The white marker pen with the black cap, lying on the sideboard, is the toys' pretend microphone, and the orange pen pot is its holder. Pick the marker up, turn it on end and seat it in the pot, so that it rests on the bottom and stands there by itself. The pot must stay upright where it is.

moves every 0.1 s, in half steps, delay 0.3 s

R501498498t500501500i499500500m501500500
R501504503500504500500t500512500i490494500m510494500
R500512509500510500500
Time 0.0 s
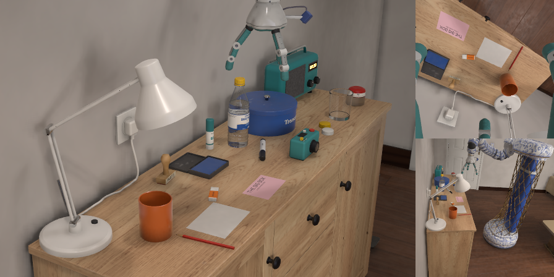C524 R531630636500600500448500414142t500418647i571541647m429541647e590568663

R495530527500526500500t500510499i491495499m509495499
R491550547500542500500t500507499i491495499m509495499
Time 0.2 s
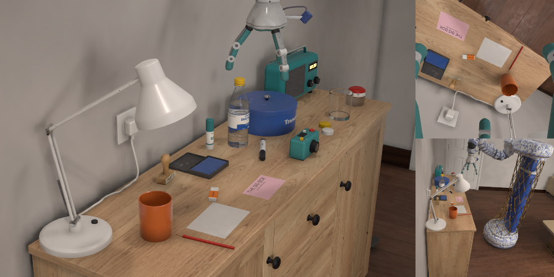C524 R531630636500600500448500414142t500419647i570540647m430540647e590568663

R487570570500562500500t500506500i490495500m510494500
R487586588500576500500t500505500i490494500m510494500
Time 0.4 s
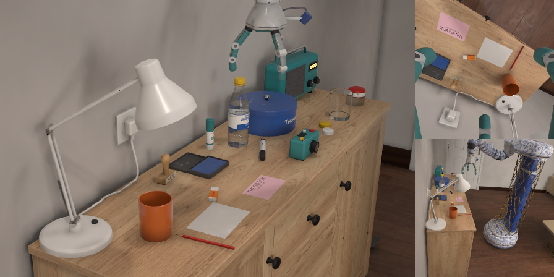C524 R531631637500600500446500416125t500429647i561535647m439535647e590568664

R486596599502586501500t500506500i489494500m511494500
R489600605502592501500t500507500i490494500m510494500e507534563
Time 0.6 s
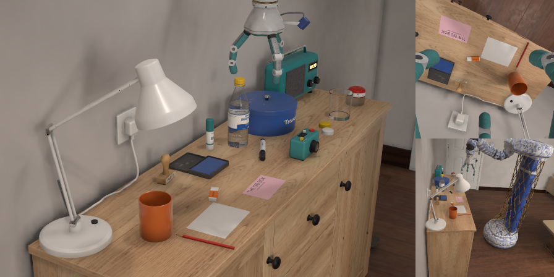C524 R530635641500600500437500423114t500434646i556532646m444532646e590570666

R492598607502594501500t500508500i490494500m510494500
R494594608501594503500t500509500i496497500m504497500
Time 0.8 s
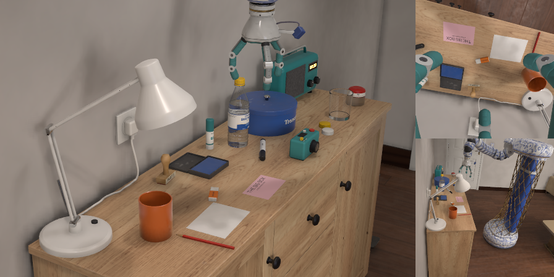C524 R529642647500600499422500437103t500437647i550529647m450529647e590573670

R498594610499594502500t500509500i496498500m504498500e504530564
R500592609499594502500t500509500i498499500e503534563
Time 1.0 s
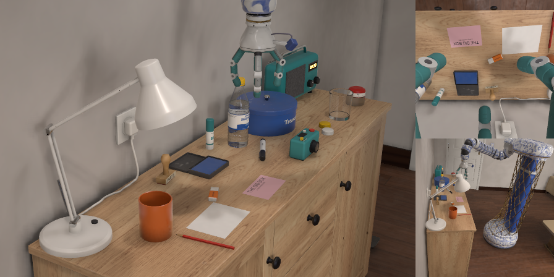C524 R528652657501600500407501464087t500443647i542524647m458524647e591577676

R502590606499592502500t500501500i498499500e504536561
R505584600502590501500t500507499i488493498m511493498e504540556
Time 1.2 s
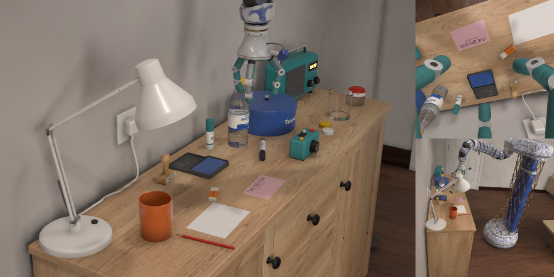C524 R528657664500600500402500482081t500448646i540523647m460523647e591578679

R508580595502588501500t500503500i496498500m504498500e505552559
R511578590502586501500t500511499i490494498m510494498e505548555
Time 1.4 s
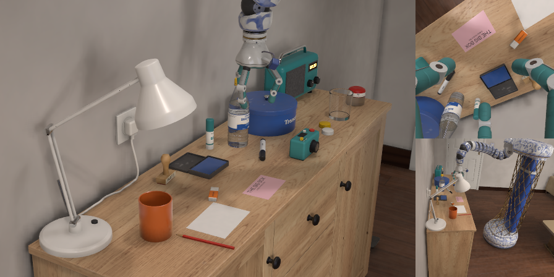C524 R528665672501600499400501507075t500453647i539523647m461522647e591580683

R512574588502584501500t500500501i506503501m495503501e506544553
R512572584502582501500e507550554
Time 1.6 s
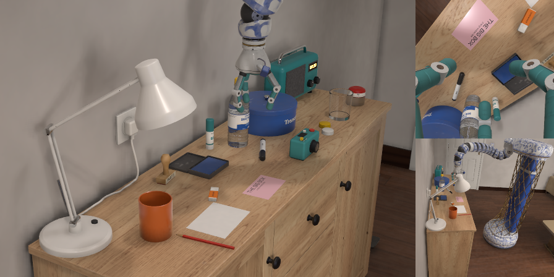C524 R528671680500600499405500530065t500455646i533519646m467519646e591583688

R511570581502582501500m493504501e503544549
R514572576500580500500e500544547
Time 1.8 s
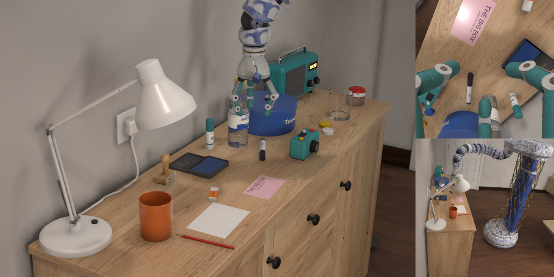C524 R529678687501600500414501551058t500460646i530518646m470518646e592587692

R516574572500580500500e504548548
R517576570500582500500e505544546
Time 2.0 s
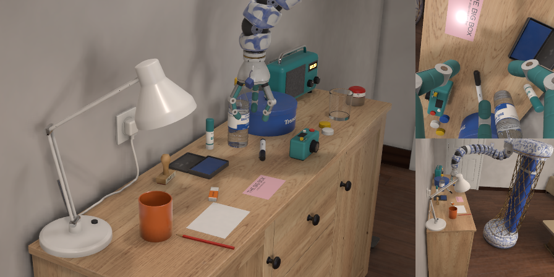C524 R529683694500600500427500569068t500457647i536521647m464521647e592590696

R518578569502586501500e498540538
R518576564502582501500e499540536
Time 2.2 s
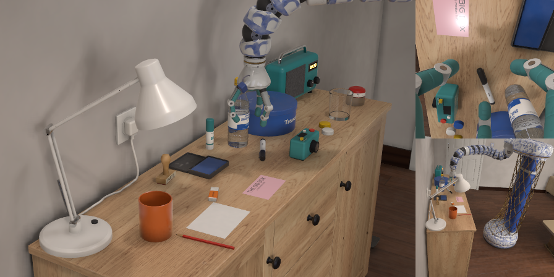C524 R531690701501600499448501585071t500456647i538522647m463522647e593595702

R517568552502574501500e506550535
R513556539502558501500e513564534
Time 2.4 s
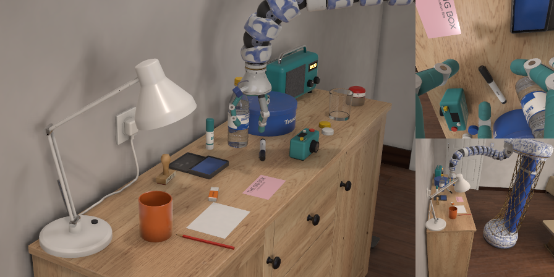C524 R532695706500600499463501593071t500456647i538522647m463522647e593597704

R511540526502544501500e517556527
R506526514502528501500e515544519
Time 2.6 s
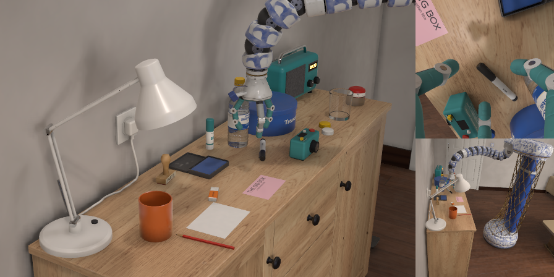C524 R533702712501600500489501599071t500456647i538522647m462522647e593602708

R503512506
hold
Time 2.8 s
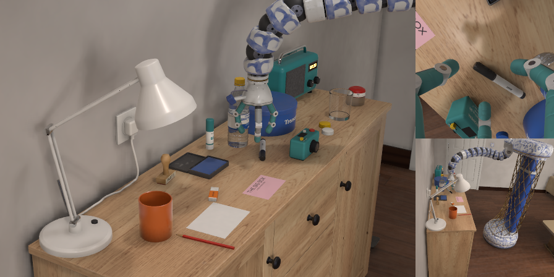C524 R534705714501600500500500600071t500456647i538522647m462522647e594604709

R503502499500502500500
hold
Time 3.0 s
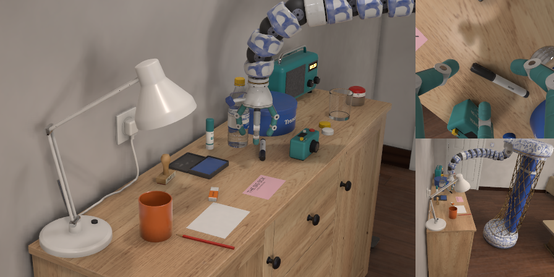C524 R534707715500600500508500600071t500456647i538522647m462522647e595608711

hold
hold
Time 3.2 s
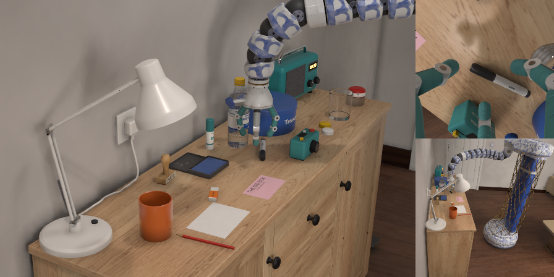C524 R534708715500600500509500600071t500456647i538522647m462522647e595609711

hold
hold
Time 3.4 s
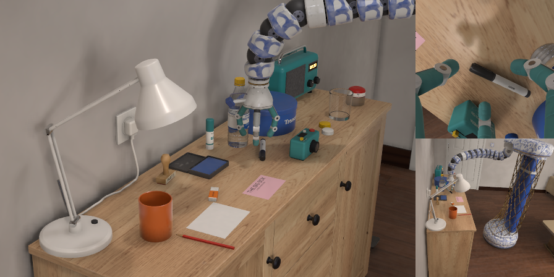C524 R535708716500600500509500600071t500456647i538522647m462522647e595610712

R501496494
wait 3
R505504496t500507500i495497500m505497500
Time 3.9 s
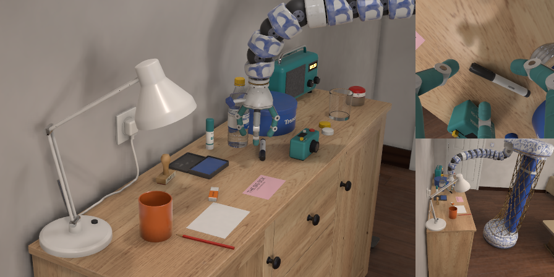C524 R535708716500600500509500600071t500456647i538522647m462522647e595609712

R510514494t500513500i489494500m510494500
R519532490500498500500t500512500i489494500m510494500
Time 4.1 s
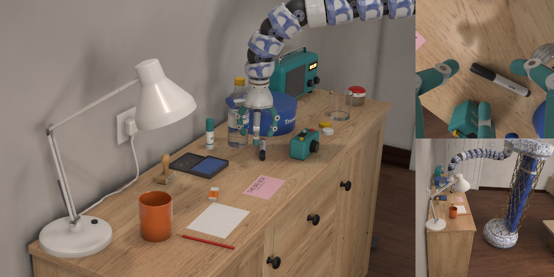C524 R535708715500600500509500600071t500456647i538522647m462522647e595609712

R525546488t500505499i495497499m505497499
R525556488t500513496i485491495m515491495e513534498
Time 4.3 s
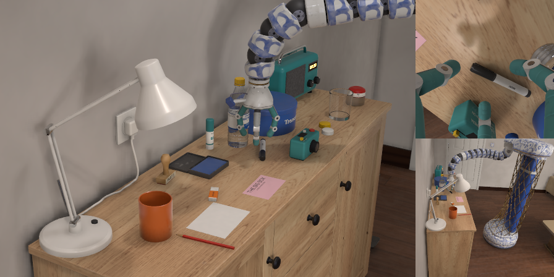C524 R535708715500600500509500600060t500463647i534519647m467519647e596610712

R523558492502498501500t500505499i495497499m505497499
R516554495t500509497i489494496m511494496
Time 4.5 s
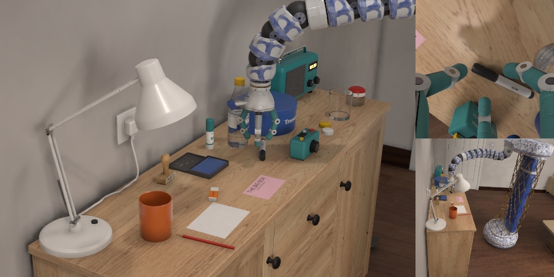C524 R536710715500600500509500600049t500469647i528516647m471516647e596610711

R510544494t500494502i505503503m495503503
R503534495t500494502
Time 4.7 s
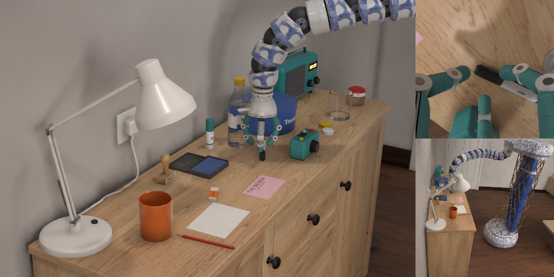C524 R538715714500600500508500600035t500475645i522512645m478512644e597612711

R502524496i507504503m493504503
R501512498
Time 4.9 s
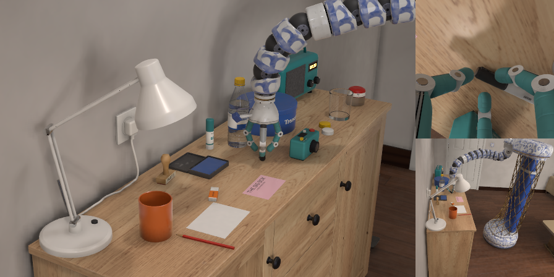C524 R539719714500600500508500600028t500477644i519511644m481511643e597615711

Ri501501500
hold
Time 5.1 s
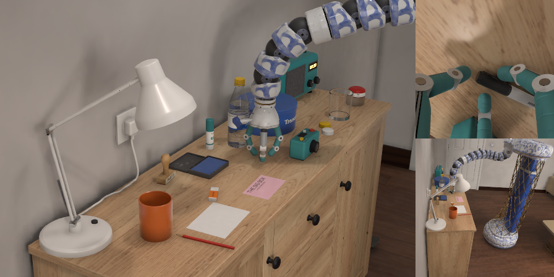C524 R539722713500600500508500600040t500471646i524514647m476514647e597617710

hold
Rt500505500i495497500m505497500
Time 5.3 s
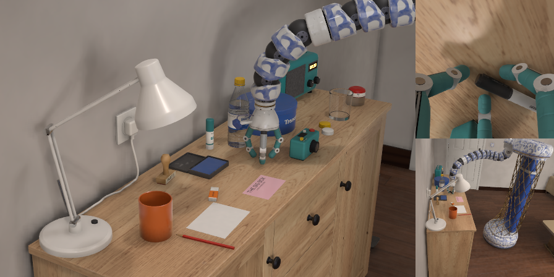C524 R539723713500600500508500600043t500471647i525515647m474515647e597618710

hold
Rt500505500i495497500m505497500
Rt500505500i495497500m505497500
Rt500505500i495497500m505497500
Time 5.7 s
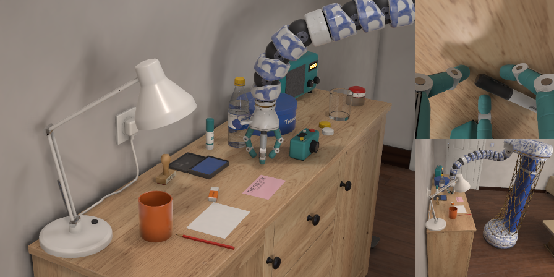C524 R539723713500600500508500600041t500472647i525514647m475514647e597618710

Rt500505500i495497500m505497500
Rt500505500i495497500m505497500
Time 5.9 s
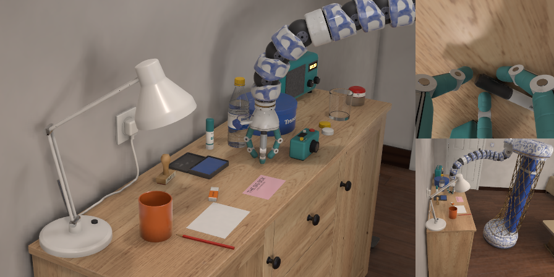C524 R539723713500600500508500600033t500475647i521512647m479512647e597618710

Rt500505500i499499499m501500499
Rt500503498i495497497m505497497
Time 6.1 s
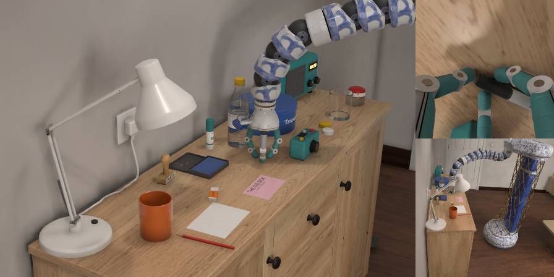C524 R539723714500600500508500600027t500479647i518511647m482511647e597618710

Rt500507496i488494494m512494494
Rt500511494i483490491m517490491
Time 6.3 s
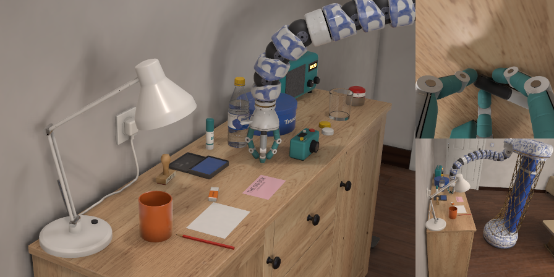C524 R540723713500600500508500600023t500481647i517510648m483509648e597618710

Rt500512494i482491490m518490490
Rt500511495i483492491
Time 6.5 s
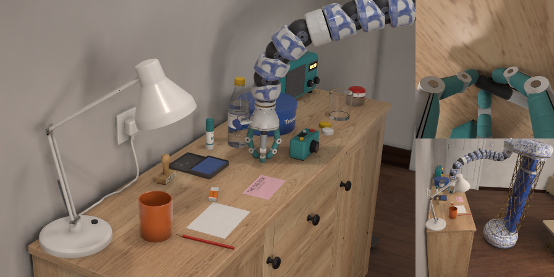C524 R540723713500600500508500600022t500483647i517509647m483510647e597618710

Ri483493491
hold
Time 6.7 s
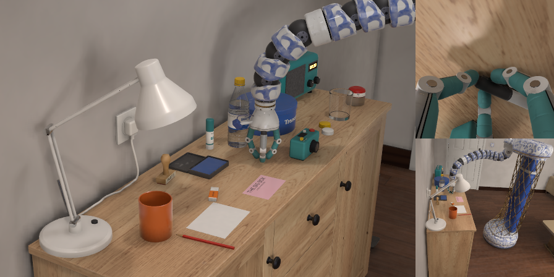C524 R540723713500600500508500600019t500483646i515508646m484509646e597618710

Ri485495492
hold
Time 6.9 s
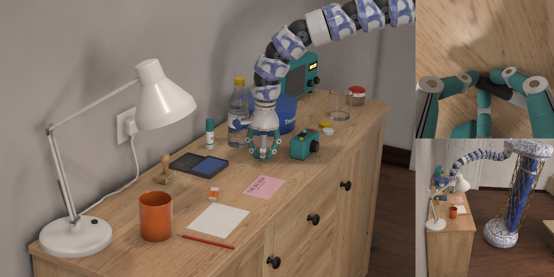C524 R540723713500600500508500600018t500484645i515507646m484508646e597618710

Ri484495492
hold
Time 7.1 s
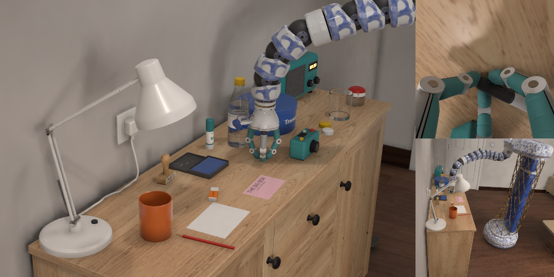C524 R540723714500600500508500600015t500486645i514506645m485508646e597618710

R501494498
R500484496
R497468489497502501500
R489448478492506502500t500508496i484496492
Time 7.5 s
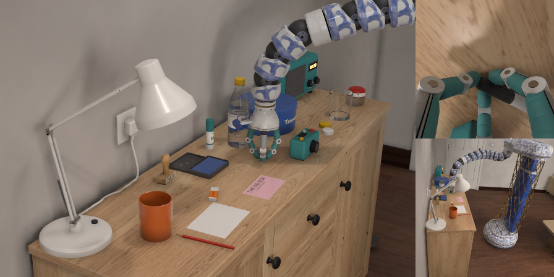C524 R540723713500600500508500600015t500486645i513506645m485508646e597618710

R476428460486512504500
R461414438478520507500
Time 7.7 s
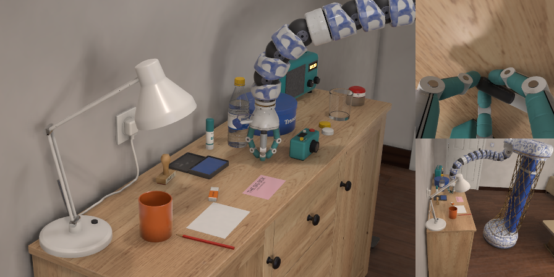C524 R539722713500600500508500600015t500486645i513506645m485508646e597616710

R448408420472526510500
R439410406465530511500
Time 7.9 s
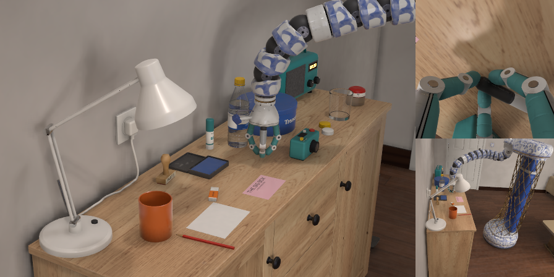C524 R539719712499600498509502600015t500486645i513507645m485508646e597615711

R431414397464532512500
R423418393463530514500i484497492m517491490
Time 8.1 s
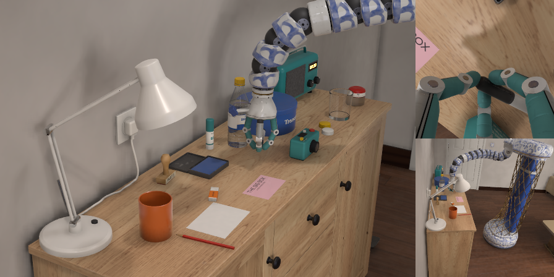C524 R535712707497600493514507599015t500486645i513507645m485508646e598613711

R422426388463528514500
R418430386462526516500e485548474
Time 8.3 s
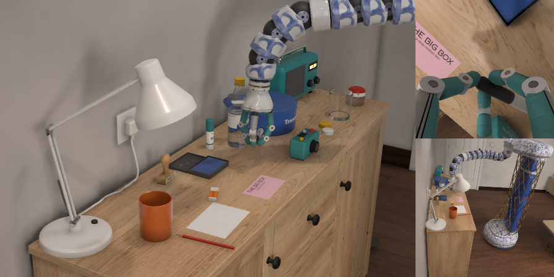C524 R529703698492598483524519595015t500486645i513507645m485508646e598613711

R417436385464526517500
R415438388465526520500
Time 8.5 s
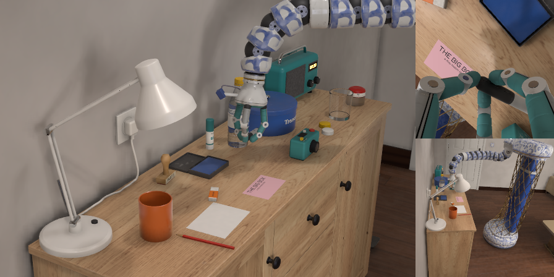C524 R524699692488596476529526592015t500486645i513507645m485508646e597613711

R416446382465524520500
R412448385465524520500
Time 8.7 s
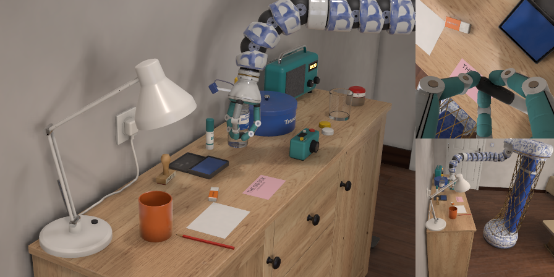C524 R518693683482593468534536587015t500486645i513507645m485508646e596616709

R412452380464522521500
R409456381464522524500m518491490
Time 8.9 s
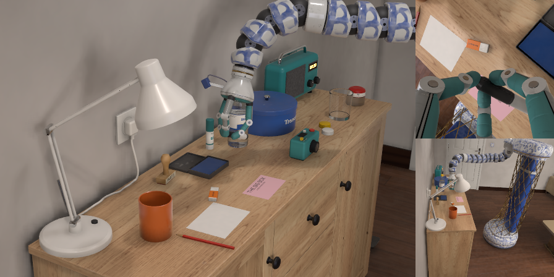C524 R511689674476589461538546581015t500486645i513507645m485508646e595619706

R410458379463522526500
R411460378463520526500
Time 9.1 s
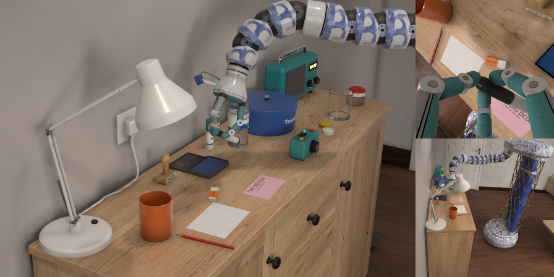C524 R504685665469584455540555574015t500486645i513507645m485508646e593622702

R411462378463520528500
R413466374464520528500
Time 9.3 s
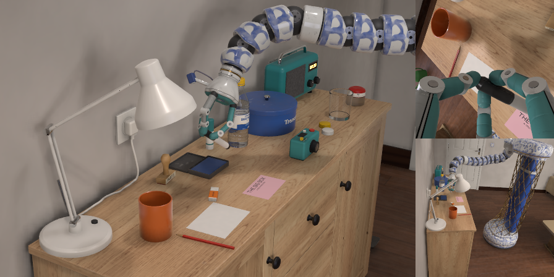C524 R497681656462577449540564566015t500486645i513507645m485508646e591625698

R416470373463520530500
R419472368462520532500
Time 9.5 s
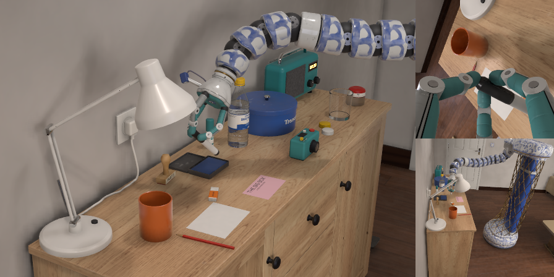C524 R489678647454569444539572557015t500486645i513507645m485508646e589628694

R426474372461520534500t500507497i484498492m519491489
R436478375464518533500e488566403
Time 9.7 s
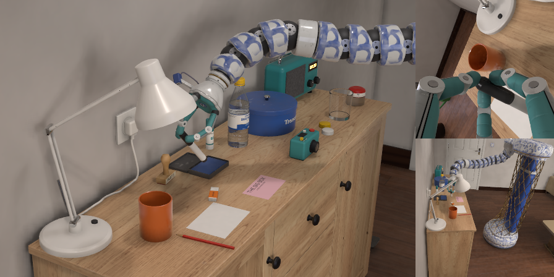C524 R482675638447560440536580548015t500486645i513507645m485508646e587631688

R443480386467518532500e492560405
R454482400472516531500m518492490e494554410
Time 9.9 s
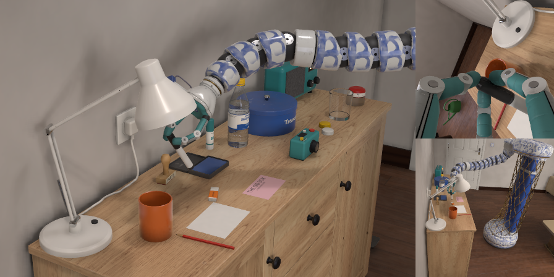C524 R476672627440549437532587538015t500486645i513507645m485508646e585635682

R464486415477514526500e494546418
R476488435482512520500
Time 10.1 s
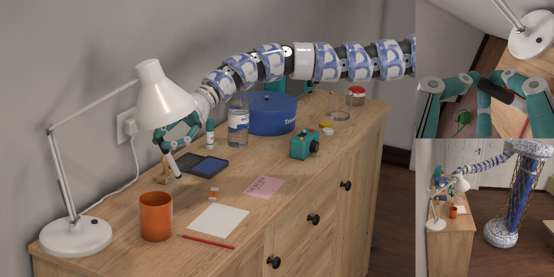C524 R470670618433538436526593528015t500486645i513508645m485508646e584640675

R484492457488510514500
R493494476
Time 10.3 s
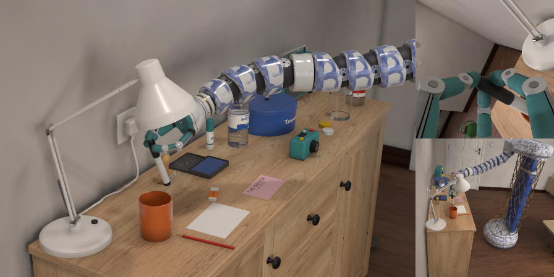C524 R466668609428526436518597518015t500486645i513508645m485508646e582645665

hold
hold
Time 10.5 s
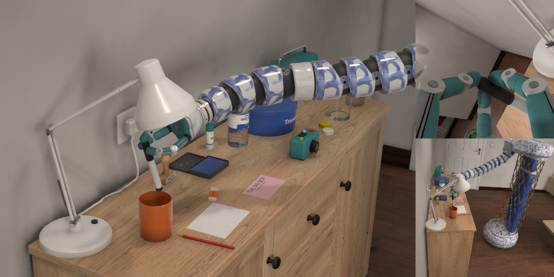C524 R464668605425521437515598515015t500486645i513508645m485508646e582647662

hold
hold
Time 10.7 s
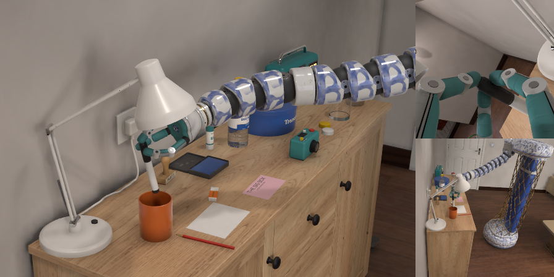C524 R463667604424518438513598513015t500486645i513508645m485508646e582648659

hold
R503498499
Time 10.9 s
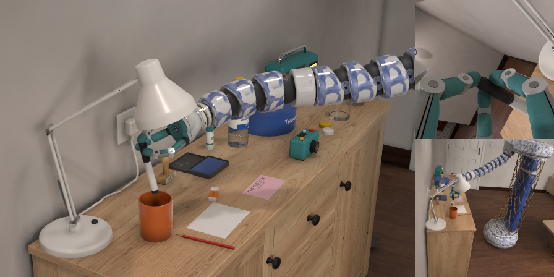C524 R463667603424518438513598513015t500486645i513508645m485508646e582649659

hold
R504500502t499506498i484498493m519492490
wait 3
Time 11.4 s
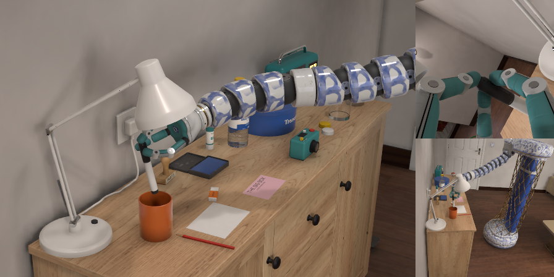C524 R463667603424518438513598513015t500486645i513508645m485508646e583649658

hold
R503496499498500504500
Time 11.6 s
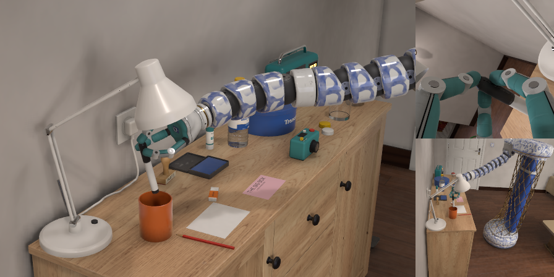C524 R463667603424518438513598513015t500486645i513508646m485508646e583649659

R504496497495500504500
R504496497494498508500
R505496496493498510500
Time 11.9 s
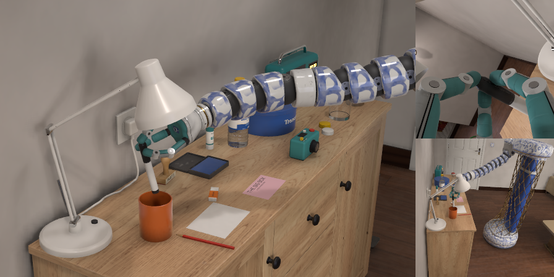C524 R463667604424518438513598513015t500486645i513508646m485508646e583649659

R505496498493500510500
R504496500494500508500
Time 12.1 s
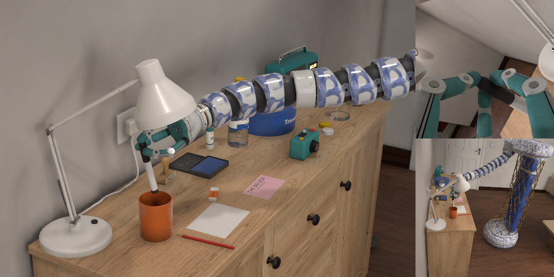C524 R463667604423516438511599511015t500486645i513508646m485508646e583650658

hold
hold
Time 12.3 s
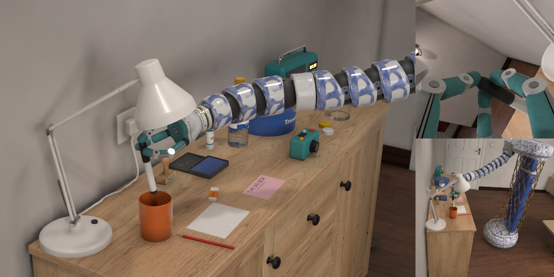C524 R463667604423513437509599510015t500486645i513508646m485508646e583651658

Rt499505497m520492489
Rt499505497
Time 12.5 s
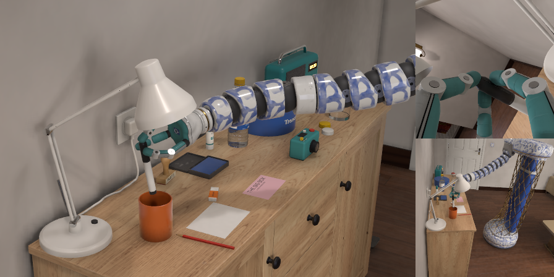C524 R464667604423510437507599508015t500486645i513508646m485508646e584653658

Rt499505497m519492489
Rt499505498
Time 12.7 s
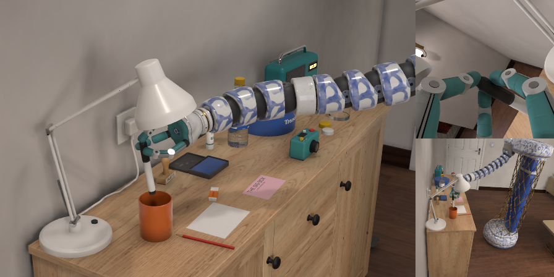C524 R463667604423510437506600507015t500486645i513508646m485508646e584654658

Rt499505498
Rt499505498
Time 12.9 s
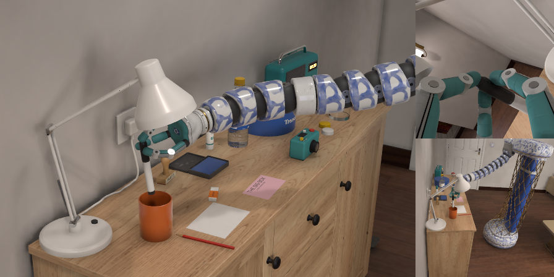C524 R463667604423509437506600507015t500486645i513508646m485509646e584654658

R503500499t499505498
R503510499t499505498e500516500
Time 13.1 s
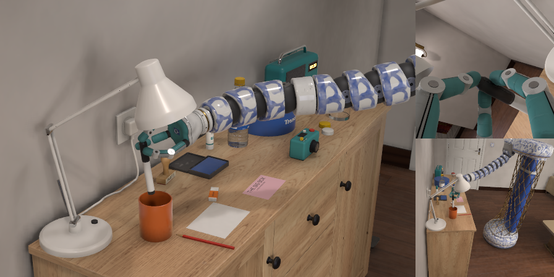C524 R463667604423509437506600507015t500486645i513508646m485509646e584654658

R503528499t499505498e500532500
R504548497t499505498e498548499
R502562496t499505498e498554499
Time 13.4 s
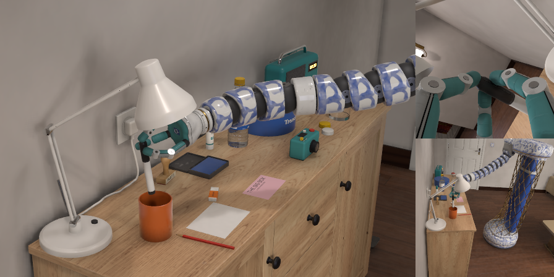C524 R463667604423509437506600507015t500486645i513508646m485509646e584654658

R502566496t499505497e498558499
R503566499t499505497e498562499
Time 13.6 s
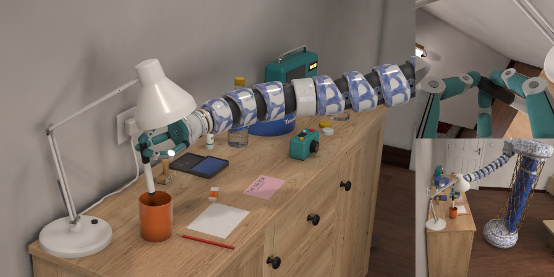C524 R464668604423509437506600507015t500486645i513508646m485509646e584655658

R503560499t499505498e498560499
R503558499t499505498m520492489e500558500
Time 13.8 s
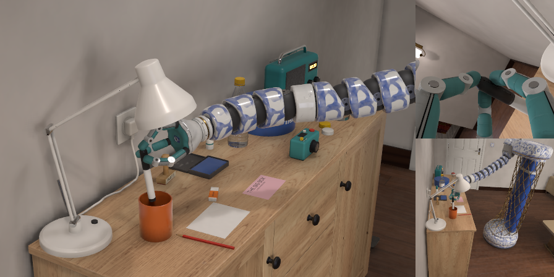C524 R464673604423509437506600507015t500486645i513508646m485509646e584660657

R503556499t499505498e500556500
R502554501t499505498i484498493e499556502
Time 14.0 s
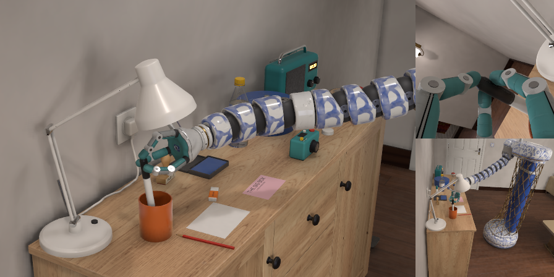C524 R463679603423509437506600507015t500486645i513508646m485509646e583664657

R503554499t499505498e499558502
R503550499t499505498e499558502
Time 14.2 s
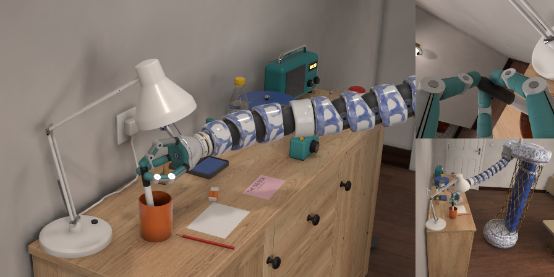C524 R464683603423509437506600507015t500486645i513508646m485509646e584669657

R503538499t499505498e499552502
Rt499505498
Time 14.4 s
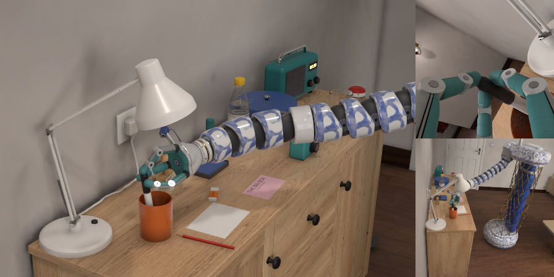C524 R464688603423509437506600507015t500486645i513508646m485509646e584673657

Rt499505498
Rt499505498
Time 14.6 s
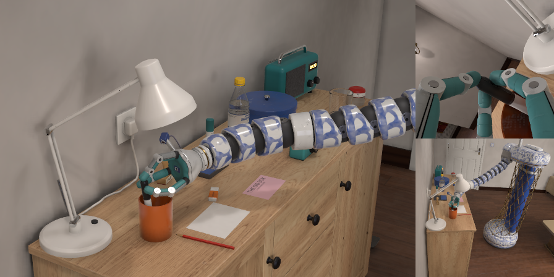C524 R464692604423509437506600507015t500486645i513508646m485509646e584678657

Rt499505498
Rt499505498
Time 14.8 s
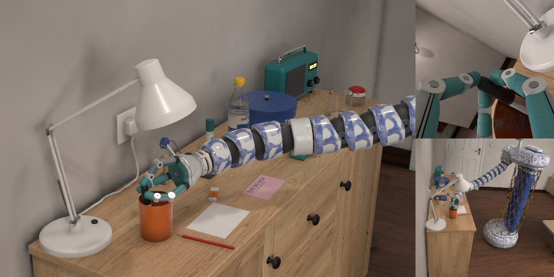C524 R463695604423509437506600507015t500486645i513508646m485509646e584682657

Rt499505498
Rt499505498
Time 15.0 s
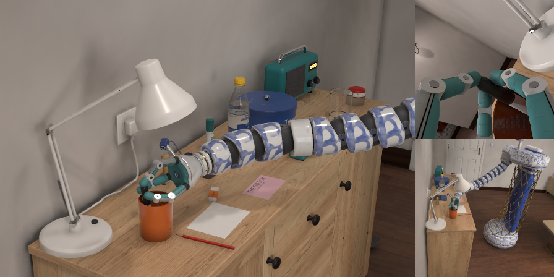C524 R463695603423509437506600507015t500486645i513508646m485509646e584682657

Rt499503498i490498495m513495493
Rt500501500i497500499m503499499
R504500500t500499500i501501500m499501500
R504498502t500497500i503502500m497502500
R505496503t500493500i506504500m495503500
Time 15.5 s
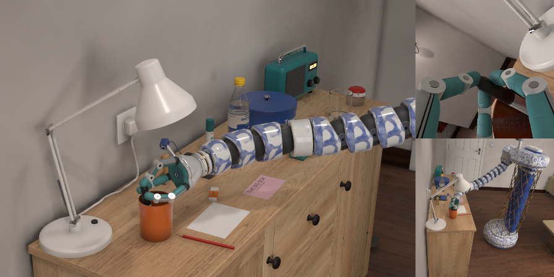C524 R464695604423509437506600507016t500486645i513508646m485509646e584682657

R511492506t500479500i518511500m483510500
R517484514t500473501i525515500m477514500
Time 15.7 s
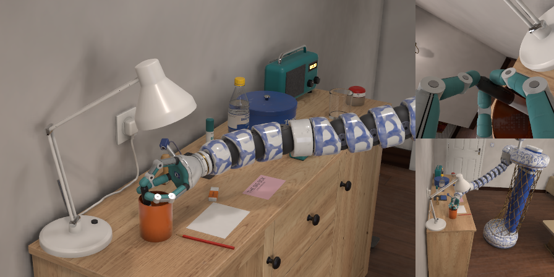C524 R464695604423509437506600507018t500485646i514508646m484509647e584682657

R532474529t500478501i520511501m482511500
R544464544t500488500i511506500
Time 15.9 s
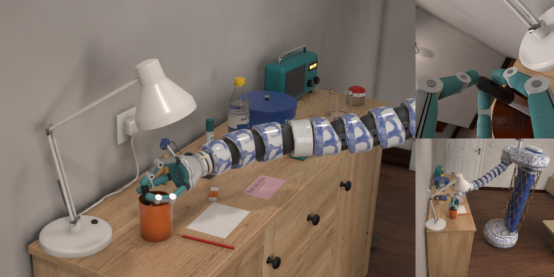C524 R464695604423509437506600507027t500479646i518511646m480511646e584683658

R558458561
R566452576
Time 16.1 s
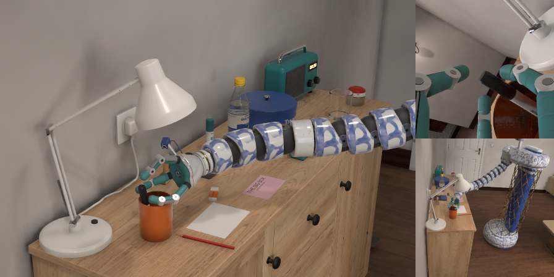C524 R465694605423510437506600507064t500460647i534520647m465520647e586685659

R571452583
R572456586
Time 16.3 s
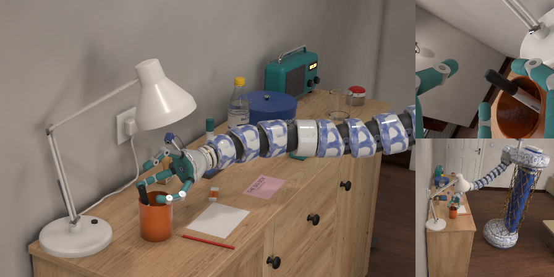C524 R467692607423510437507599508075t500454647i540523647m461523647e588687660

R563462573
R549474556
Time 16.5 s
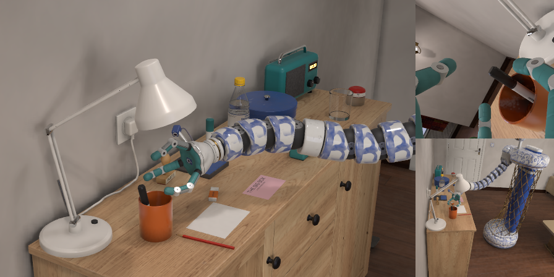C524 R472688612423510437507599508078t500453646i541523647m460523647e592691662

R531478535
hold
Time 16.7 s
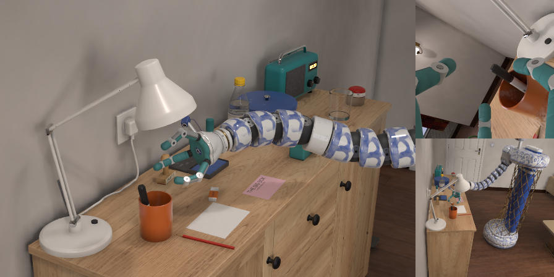C524 R479684620423510437507599508078t500453646i541523647m460523647e598696668

hold
hold
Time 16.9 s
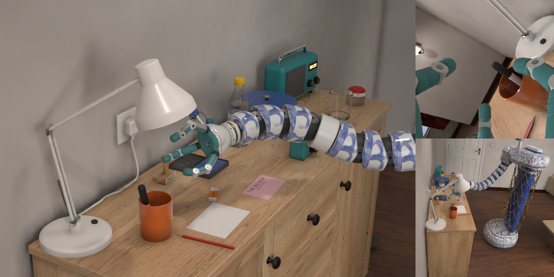C524 R482682624423510437506600508078t500453646i541523647m460523647e599697669

hold
hold
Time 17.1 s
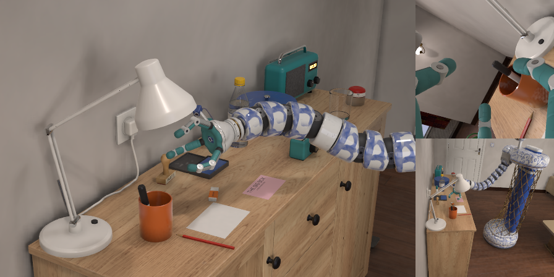C524 R483681626423510437506600507078t500453646i541523647m460523647e600697671

hold
hold
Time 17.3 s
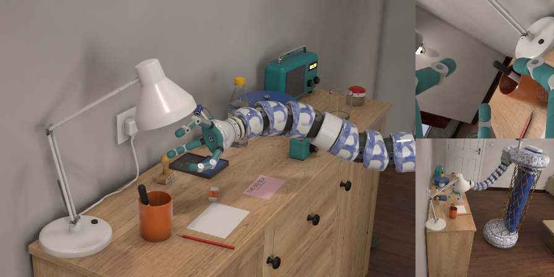C524 R484681626423510437506600507078t500453646i541523647m460523647e600697671

hold
hold
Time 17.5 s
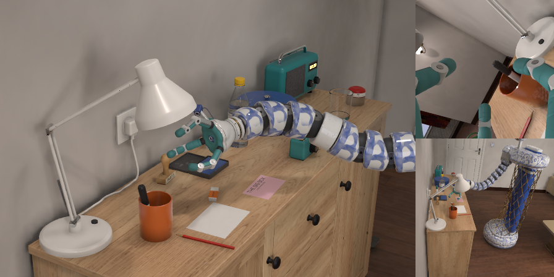C524 R484681626423509437506600507078t500453646i541523647m460523647e600697671

hold
hold
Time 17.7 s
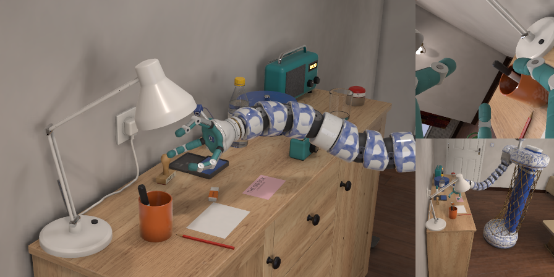C524 R484681626423509437506600507078t500453646i541523647m460523647e600697671

hold
hold
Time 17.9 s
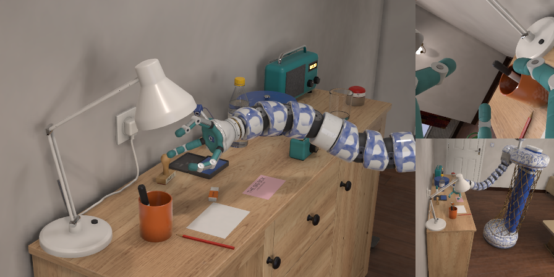C524 R484681626423509437506600507078t500453646i541523647m460523647e600697671

done
